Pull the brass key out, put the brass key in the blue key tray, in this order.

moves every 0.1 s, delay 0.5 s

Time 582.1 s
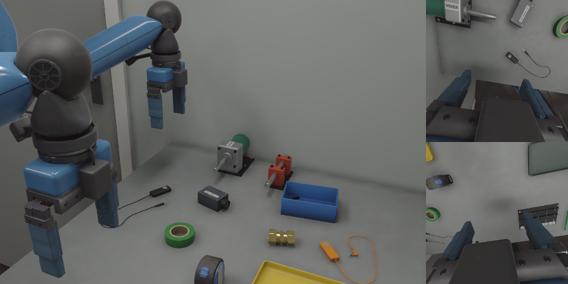C525 R460591359500600500458500409094e383553354 L475600486500600500458500409094e404564459

hold
B500502498
B499508491
B498516482
B498523474
B498530466
B497536459
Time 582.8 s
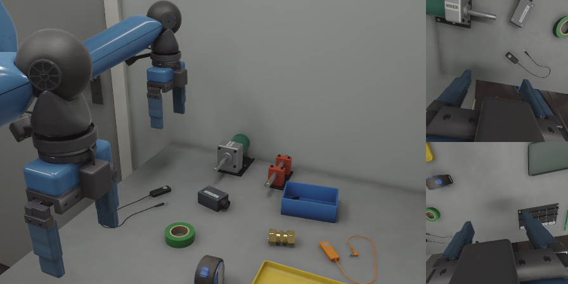C525 R460591359500600500458500409094e383553354 L475600486500600500458500409094e404564459

B497541454
B498544449
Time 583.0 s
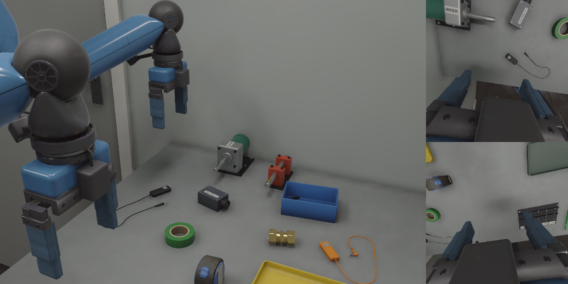C525 R459591358500600500456500410094e382553355 L477599485500600500456500410094e405564459

B498547446
B497548445
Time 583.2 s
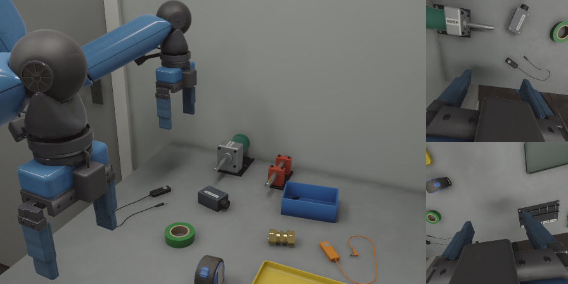C525 R459591358500600500452500412094e382553357 L482599484500600500452500412094e408564461

B497548445
B497547446
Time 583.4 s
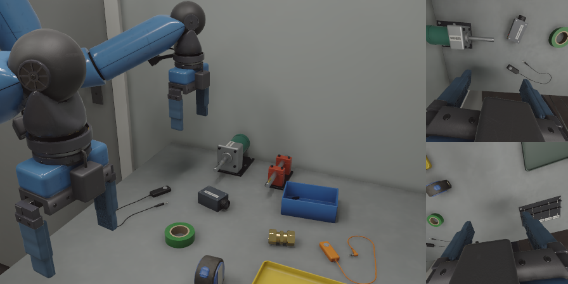C525 R458591359500600500446500416094e381553362 L490599483500600500447500415094e414564464

B497545449
B497541453
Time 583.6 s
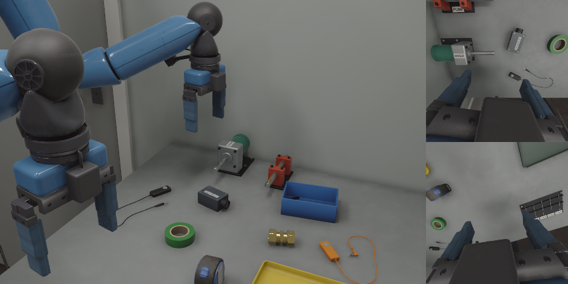C525 R457591358500600500440500420094e381553368 L499599479500600500440500420094e422564467

B498536458
B498530465
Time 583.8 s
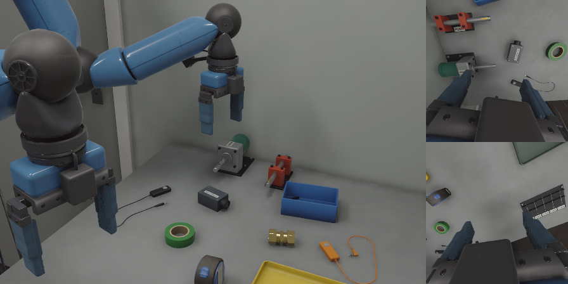C525 R457591358500600500433500426094e382553374 L509600475500600500433500426094e430564469

B498523473
B498516482
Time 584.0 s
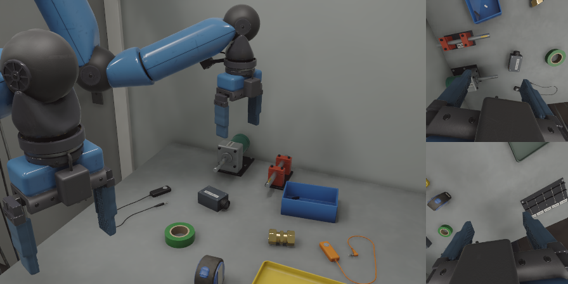C525 R456591358500600500427500431094e382553381 L517600471500600500427500431094e439564471

B499509490
hold
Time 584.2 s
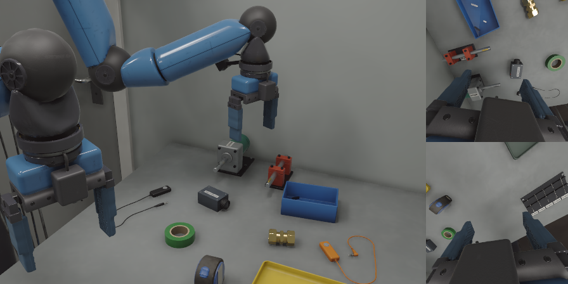C525 R455591359500600500422500437094e383553386 L525600466500600500423500437094e447564472

hold
hold
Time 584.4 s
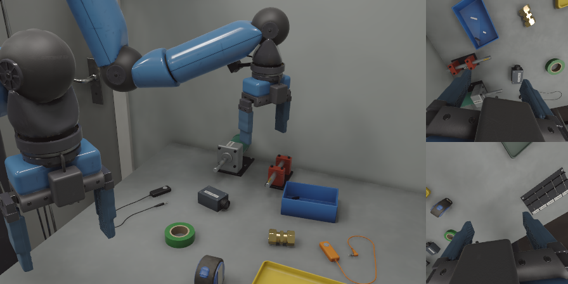C525 R455591358500600500419500441094e385553390 L530600462500600500419500441094e453564472

hold
hold
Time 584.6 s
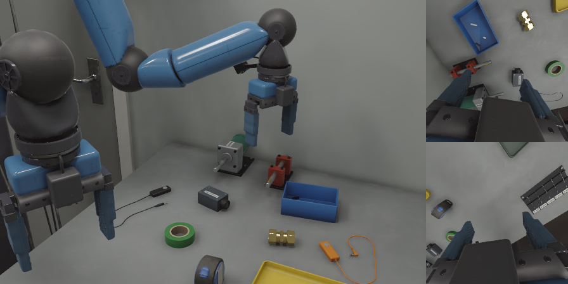C525 R455591358500600500418500443094e385553392 L532600460500600500418500443094e456564472

hold
hold
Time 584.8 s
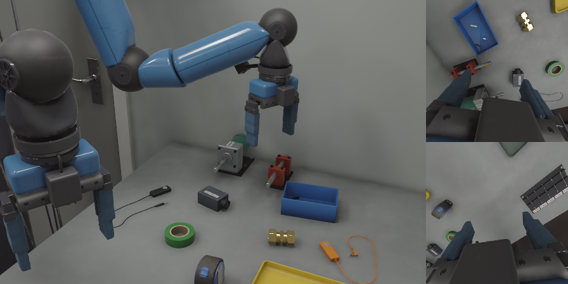C525 R455591358500600500418500443094e385553392 L532600460500600500418500443094e457564472

hold
hold
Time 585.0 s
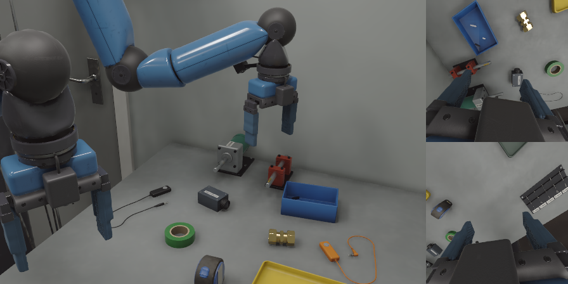C525 R454591358500600500418500443094e385553392 L532599460500600500418500443094e457564472

L499503500500506500460
L500508501500513500460
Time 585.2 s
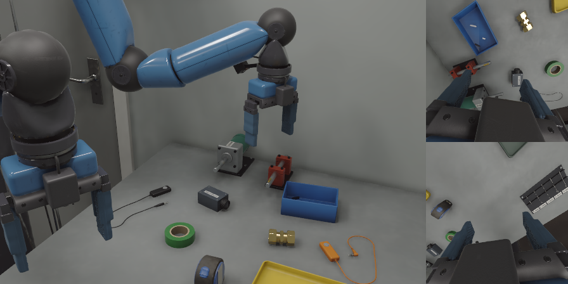C525 R454591358500600500418500443094e385553392 L532600460500600500418500443094e457564472

L501510502500516500460
L501511503500516500500
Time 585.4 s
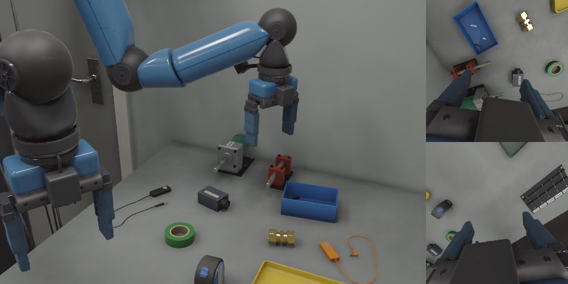C525 R455591358500600500418500443094e385553392 L532600460500600500418500443094e457564472

L500511502500517500460
L500510502500517500460
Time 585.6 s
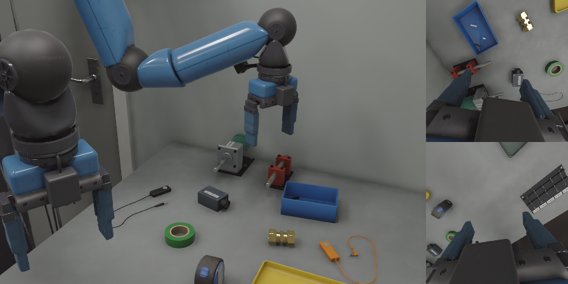C525 R454591358500600500418500443094e385553392 L532600460500600500417500444094e457564472

L500510502500517500460
L500511502500517499465
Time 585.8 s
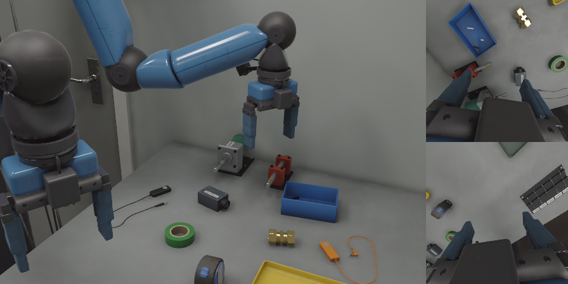C525 R454591358500600500418500443094e385553392 L532602460500600500411500454093e456565472

L500511502500517499500
L500511502500517500500
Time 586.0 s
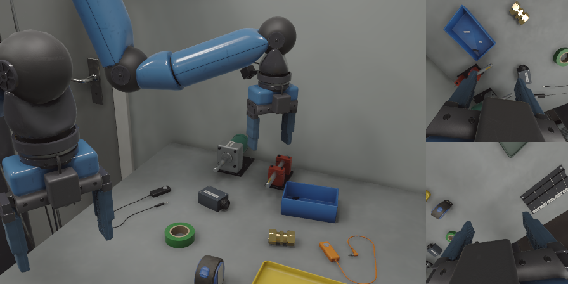C525 R455591358500600500418500443094e385553392 L532605461500600500406500466065e456565473

L500511502500517500500
L500511502500517500500
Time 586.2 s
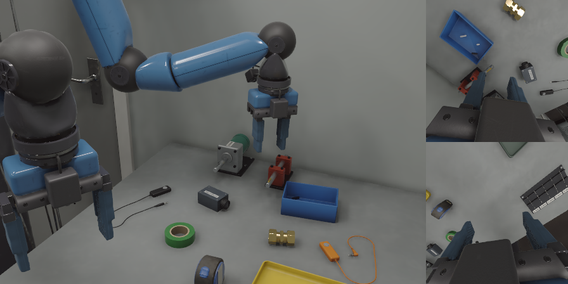C525 R455591358500600500418500443094e386553392 L532607461499600500402499479036e455565473

L500510501500517500500
L501510501500517500500
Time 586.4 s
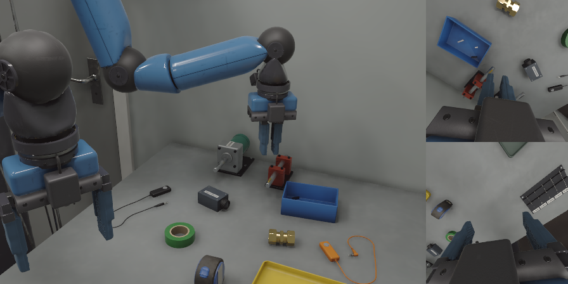C525 R455591358500600500418500443094e386553392 L532609462500600500400500492008e455565473

L500510502500516500500
L500508502500513500500
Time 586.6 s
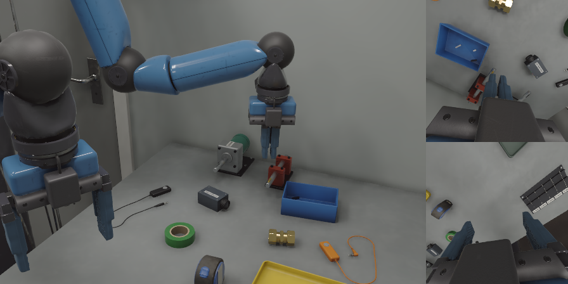C525 R455591358500600500418500443094e385553392 L532612462500600500400500505007e454565473

L500505501500508500500
hold
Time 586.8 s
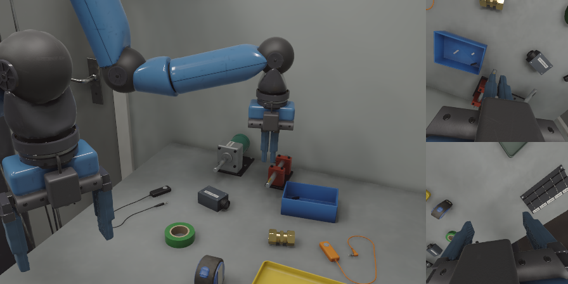C525 R455591358500600500418500443094e385553392 L532614462500600500402500518007e454565473

hold
L501505505
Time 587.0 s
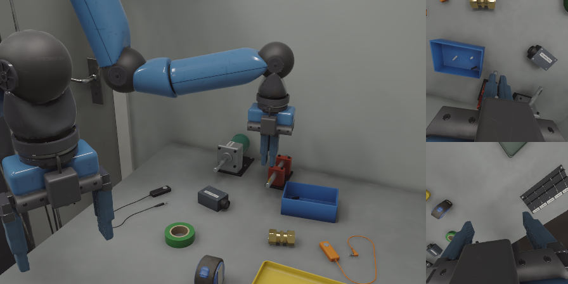C525 R455591358500600500418500443094e386553392 L532617463500600500405500531007e454565473

L503512511500501500500
L505520515
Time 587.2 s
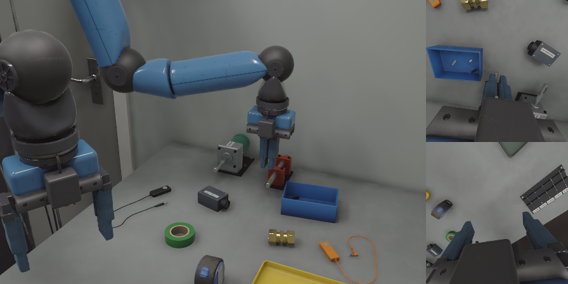C525 R455591358500600500418500443094e385553392 L532619463499600500408499540007e454565473

L506526515
L503522510
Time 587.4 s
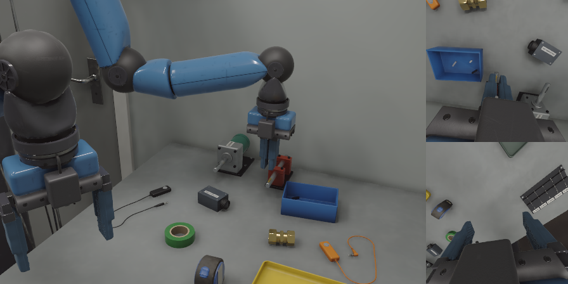C525 R455591358500600500418500443094e386553392 L533619463500600500409500541007e454565473

L501513503
L500507500
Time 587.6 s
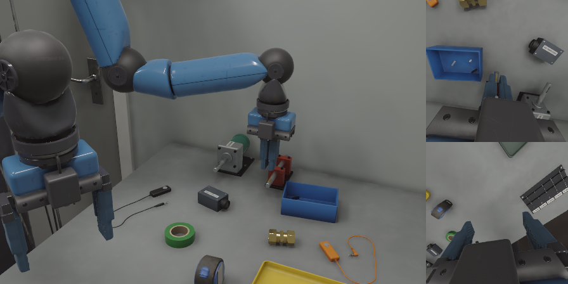C525 R455591358500600500418500443094e386553392 L533620465500600500409500541007e454565474

L500506499
hold
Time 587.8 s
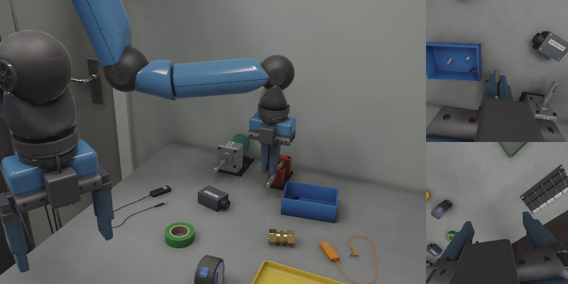C525 R455591358500600500418500443094e385553392 L534626468499600500409499542007e455565474

L499502500
hold
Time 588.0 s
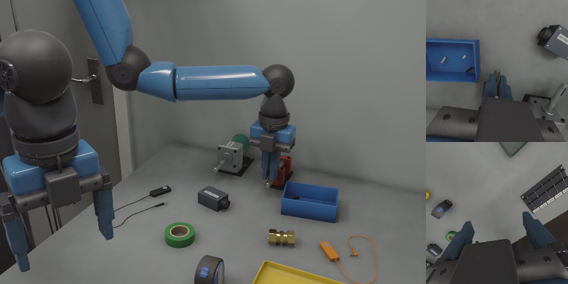C525 R455591358500600500418500443094e385553392 L535630470499600500409499542007e455565475

hold
L499501500
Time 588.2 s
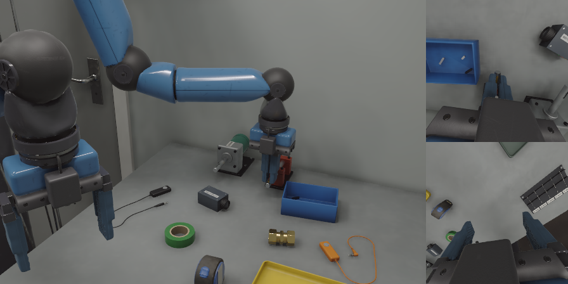C525 R455591358500600500418500443094e386553392 L535632470499600500409500542007e456565475

L499499500
hold
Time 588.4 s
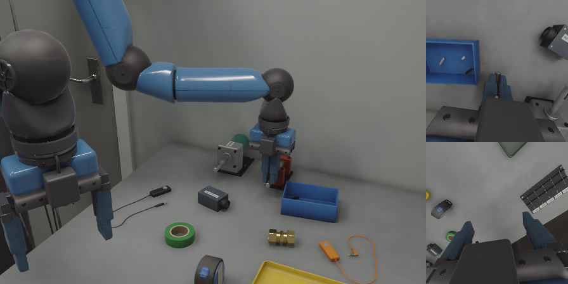C525 R454591358500600500418500443094e386553392 L535632470500600500409500542007e456565475

L500500500
hold
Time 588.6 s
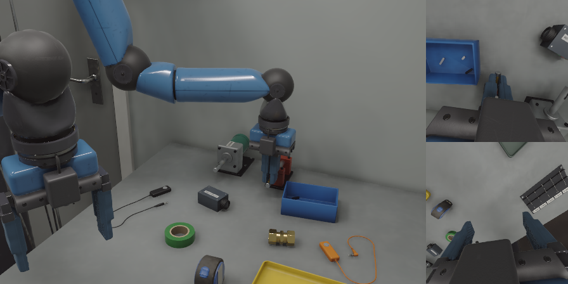C525 R454591358500600500418500443094e385553392 L535632470500600500409500542007e456565475

hold
L500500500500500500497
hold
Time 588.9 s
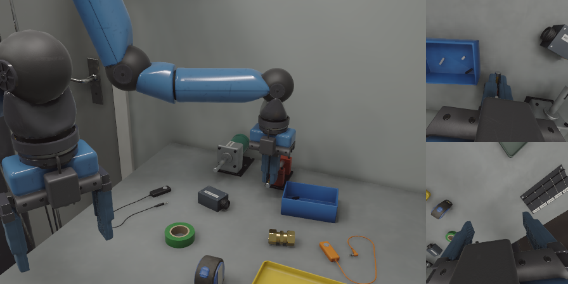C525 R455591358500600500418500443094e385553392 L535632470500600500409500542007e456565475

hold
hold
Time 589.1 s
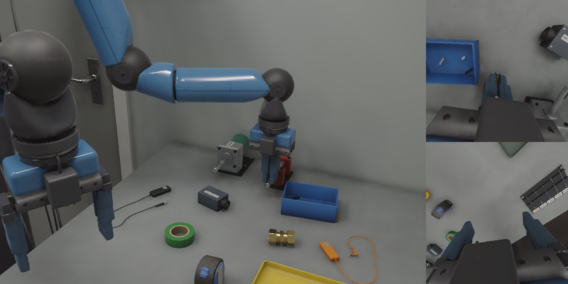C525 R455591358500600500418500443094e386553392 L535632470500600500409500542007e456565475

hold
hold
L499499500500500500497
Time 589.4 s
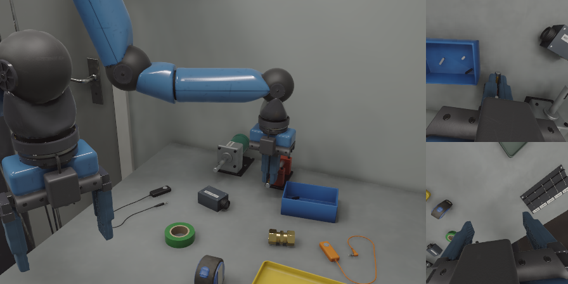C525 R455591358500600500418500443094e385553392 L535632469500600500409500542007e456565475

L499498500
L500497500
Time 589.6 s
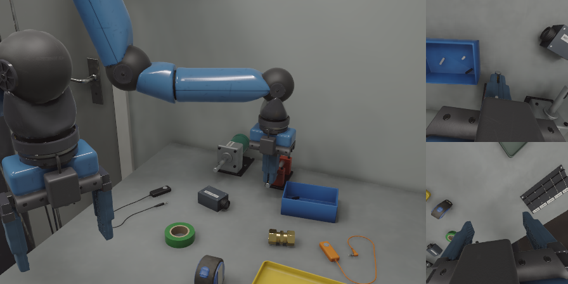C525 R455591358500600500418500443094e386553392 L535631469500600500409500542003e456565475

L500496500500499500504
L499496500500492500500
L499498500500486500500
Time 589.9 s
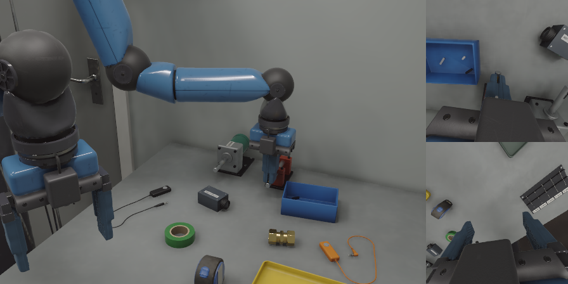C525 R454591358500600500418500443094e385553392 L535631469500600500409500542003e456565475

L500503500500490500500
L500507500
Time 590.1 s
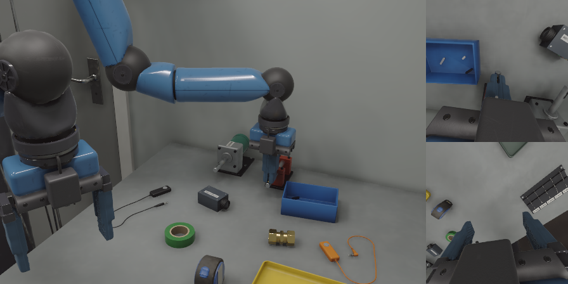C525 R455591358500600500418500443094e386553392 L535631469500600500409500542002e455565475

L500508500
L500507500
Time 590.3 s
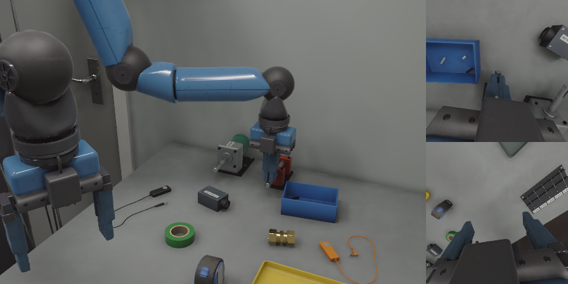C525 R455591358500600500418500443094e386553392 L535630469500600500409500541002e455565475

L500499500500500500500
L500489500
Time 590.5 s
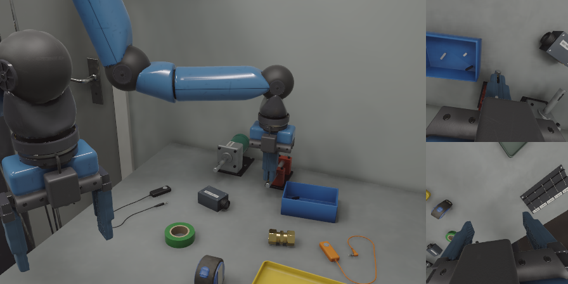C525 R454591358500600500418500443094e386553392 L535630469500600500405500531003e455565475

L501482500
R500499500 L500482500
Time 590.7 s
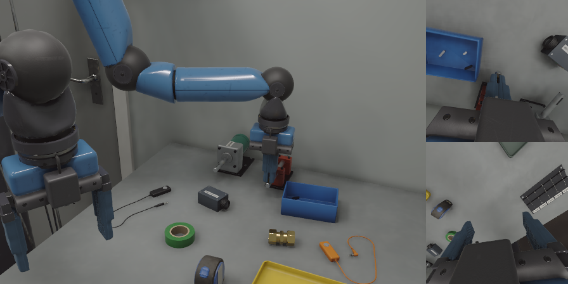C525 R454591358500600500418500443094e385553392 L535631469500600500404500528003e456565475

L499488501
hold
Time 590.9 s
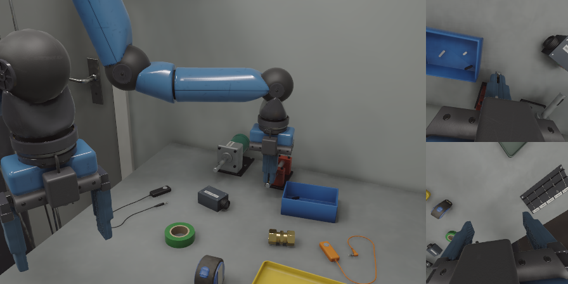C525 R454591358500600500418500443094e385553392 L535631469500600500404500528003e456565475

hold
hold
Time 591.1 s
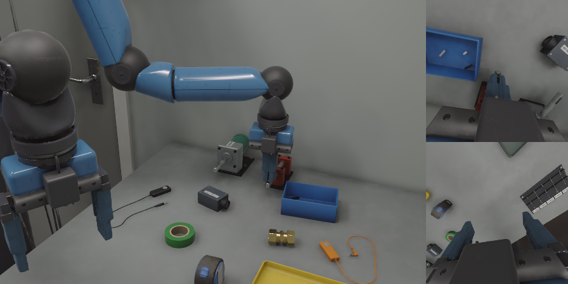C525 R454591358500600500418500443094e385553392 L535629469500600500404500528003e455565475

hold
hold
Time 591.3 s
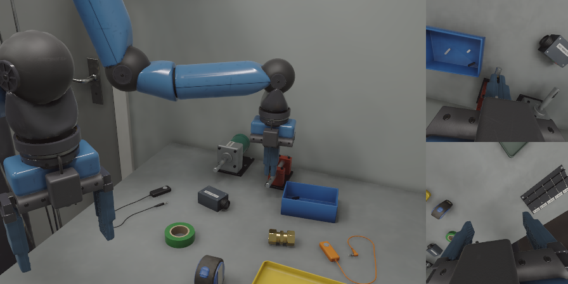C525 R455591358500600500418500443094e386553392 L535625469500600500404500528003e455565475

L505498496
L512497491
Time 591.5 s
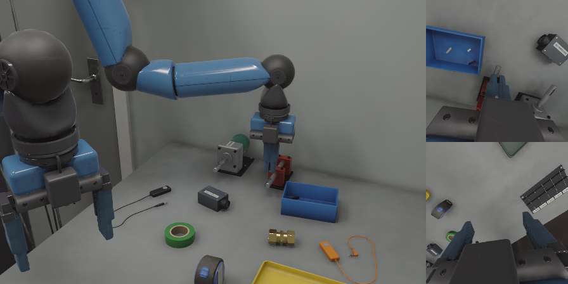C525 R454591358500600500418500443094e386553392 L535624470500600500404500528003e455565475

L523497485
L532498480
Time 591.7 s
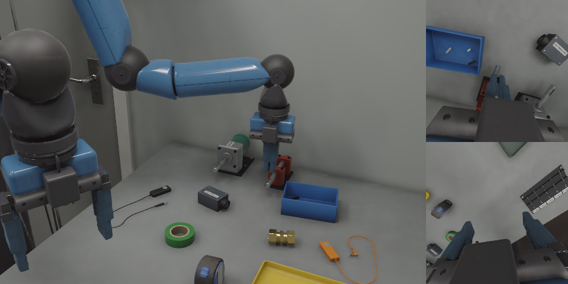C525 R454591358500600500418500443094e385553392 L535624470500600500404500528003e455565475

L536503478
L534509479
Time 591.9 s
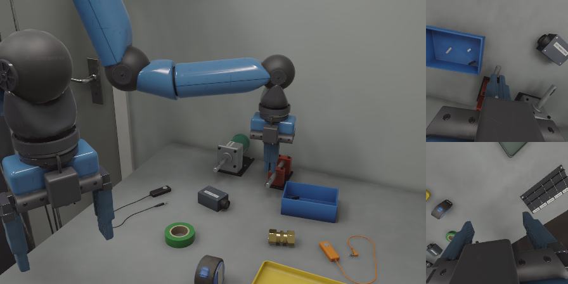C525 R455591358500600500418500443094e385553392 L535624470500600500404500528003e455565475

L524511485
L513509491
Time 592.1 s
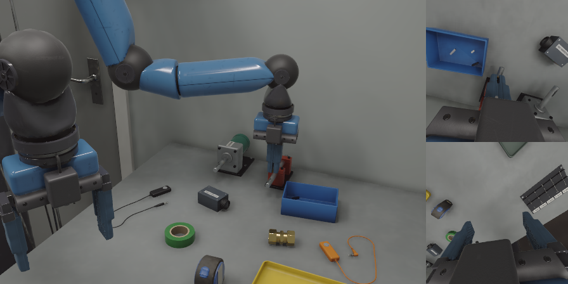C525 R454591358500600500418500443094e386553392 L537624468500600500404500528003e458564474

L505504497
hold
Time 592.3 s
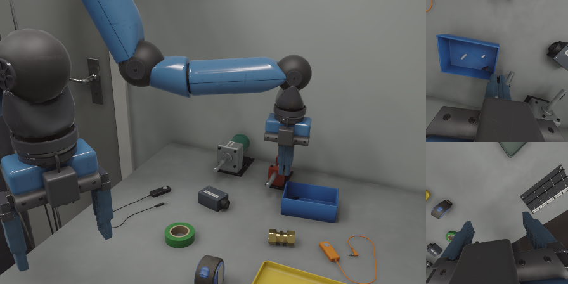C525 R454591358500600500418500443094e385553392 L544623463500600500404499528003e465561473

L499500500
hold
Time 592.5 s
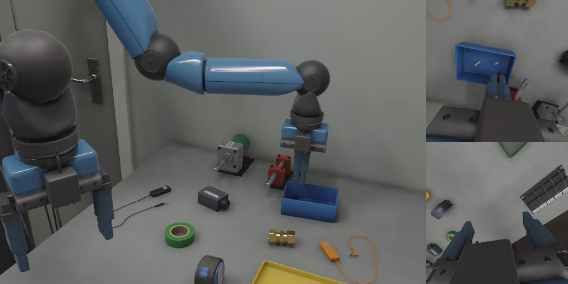C525 R455591358500600500418500443094e385553392 L552626459499600500404499528003e474556470

L500501500
L500505500
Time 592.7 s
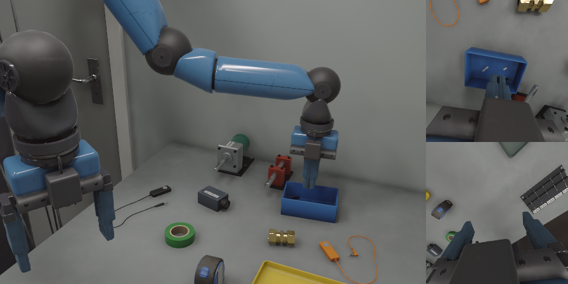C525 R455591358500600500418500443094e386553392 L556628457499600500404499528003e478554469

L500511500
L500518501
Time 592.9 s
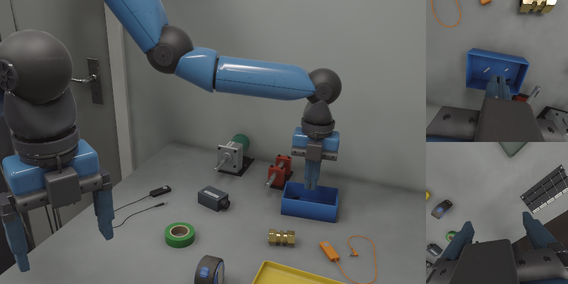C525 R455591358500600500418500443094e386553392 L556628456500600500404500528003e479553469

L499524501
L500522500
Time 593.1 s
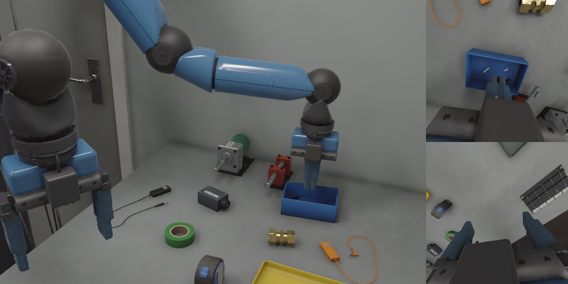C525 R454591358500600500418500443094e385553392 L556628456500600500404500528003e478554469

L500515500
L500510500
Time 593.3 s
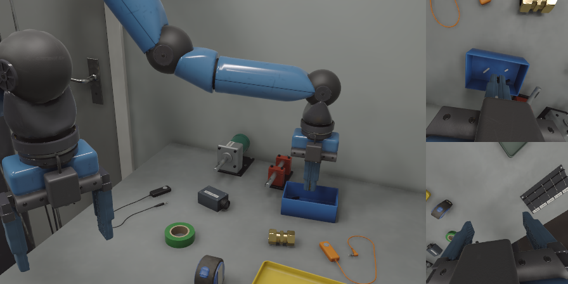C525 R455591358500600500418500443094e385553392 L556629456500600500404500528003e479553469

L500506500
hold
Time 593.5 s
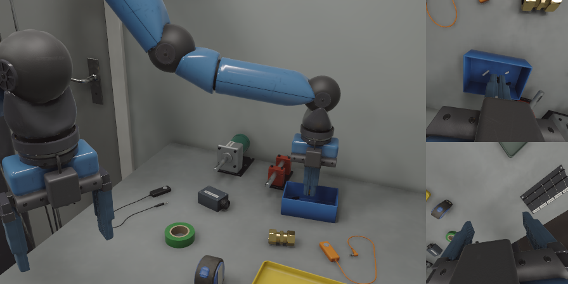C525 R455591358500600500418500443094e385553392 L556633456499600500404499528003e480552469

hold
hold
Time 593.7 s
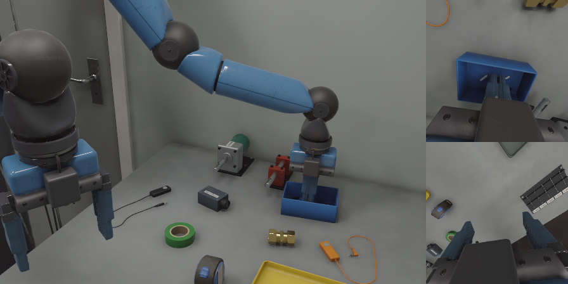C525 R455591358500600500418500443094e385553392 L556638456500600500404499528003e482551468

L499500500500500500510
hold
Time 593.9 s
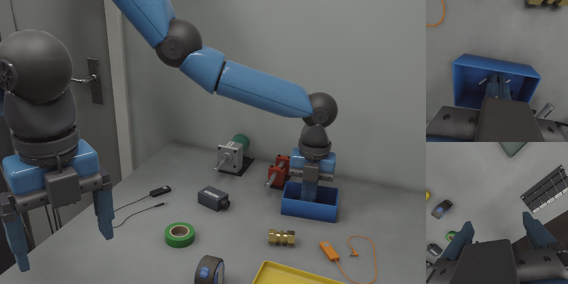C525 R455591358500600500418500443094e385553392 L556641456500600500404500528003e484550468

hold
hold
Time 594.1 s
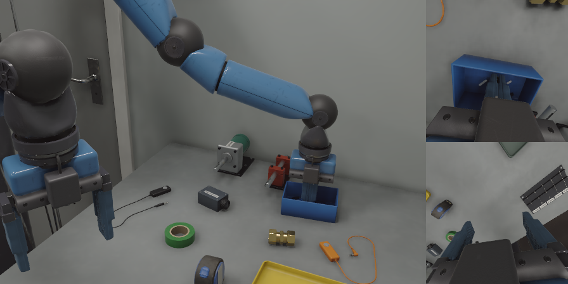C525 R455591358500600500418500443094e385553392 L556642456500600500404500528003e484549468

hold
hold
hold
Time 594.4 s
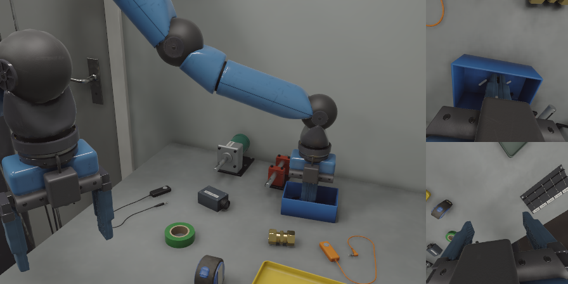C525 R455591358500600500418500443094e385553392 L556642456500600500404500528003e484550468

hold
L500494501500500500533
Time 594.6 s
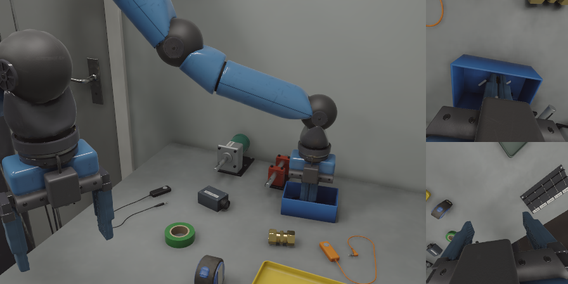C525 R455591358500600500418500443094e385553392 L555642456500600500404500528012e484550468

L500486501
L500474500
L500463500
L499456500
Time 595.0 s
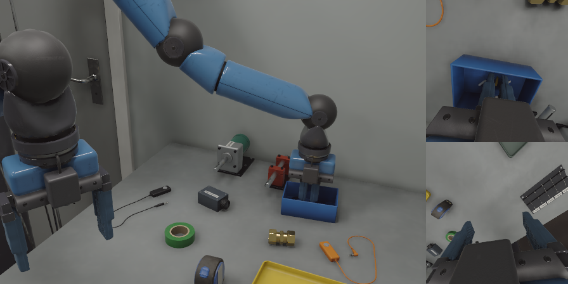C525 R455591358500600500418500443094e385553392 L555642456500600500404500528013e484550468

L499454500
L500463500
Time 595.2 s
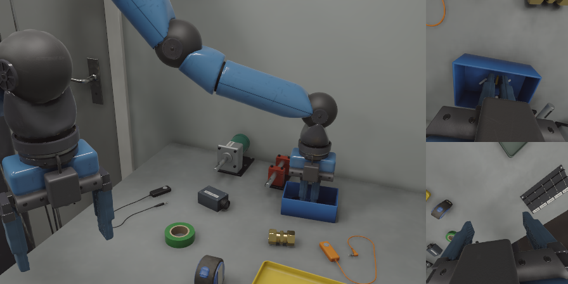C525 R455591358500600500418500443094e385553392 L556640457500600500404500528015e483550468

L500477500
L500489500
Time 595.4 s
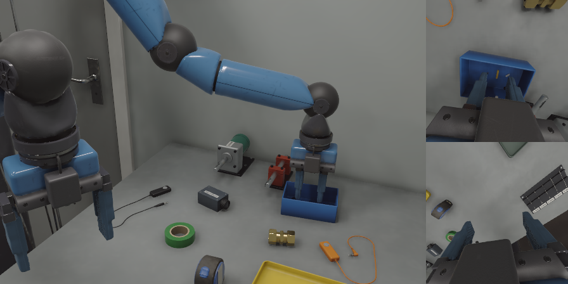C525 R455591358500600500418500443094e386553392 L556633456500600500404500528044e480552469

hold
hold
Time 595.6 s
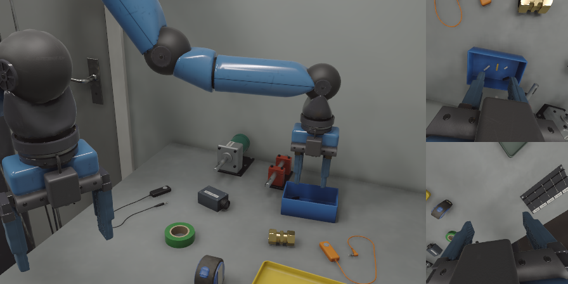C525 R455591358500600500418500443094e386553392 L556623457500600500404500528046e477554469

hold
hold
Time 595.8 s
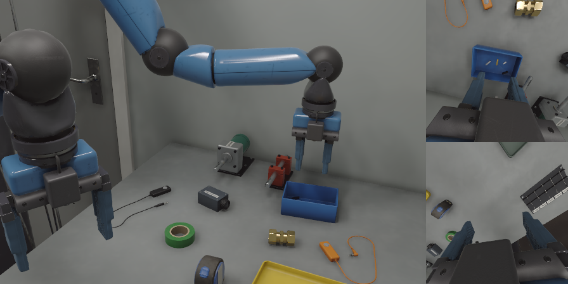C525 R454591358500600500418500443094e386553392 L555616457500600500404500528046e477555469

hold
hold
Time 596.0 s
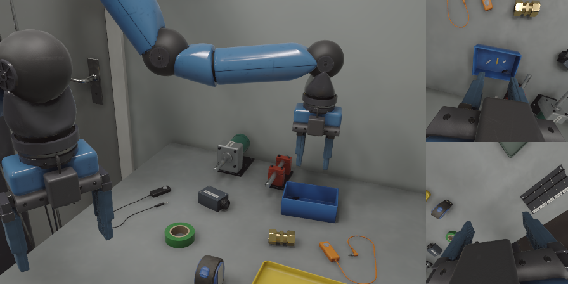C525 R455591358500600500418500443094e386553392 L556614456500600500404500528046e477555469

hold
hold
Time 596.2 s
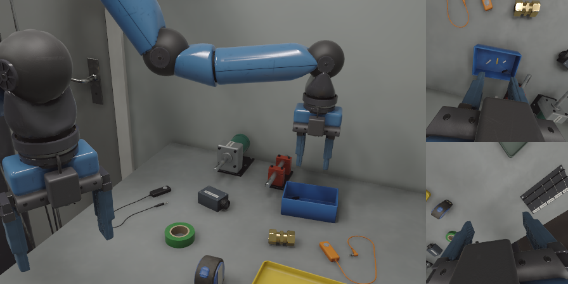C525 R455591358500600500418500443094e386553392 L556614456500600500404500528046e477555469

hold
hold
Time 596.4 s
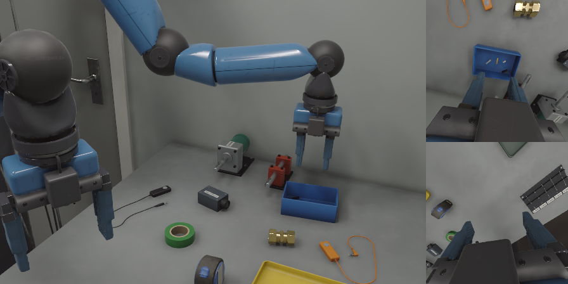C525 R455591358500600500418500443094e386553392 L556614456500600500404500528046e477555469

hold
hold
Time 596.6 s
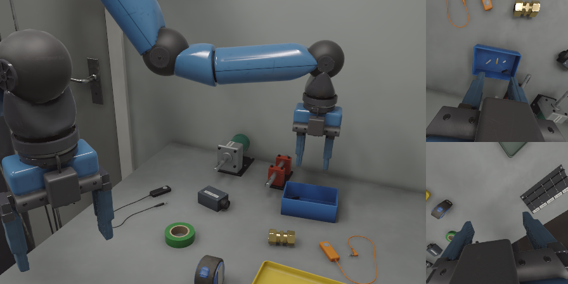C525 R455591358500600500418500443094e385553392 L556614456500600500404500528046e477555469

hold
hold
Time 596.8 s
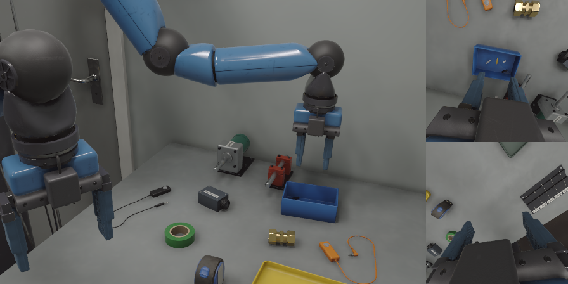C525 R455591358500600500418500443094e385553392 L556614456500600500404500528046e477555469

done
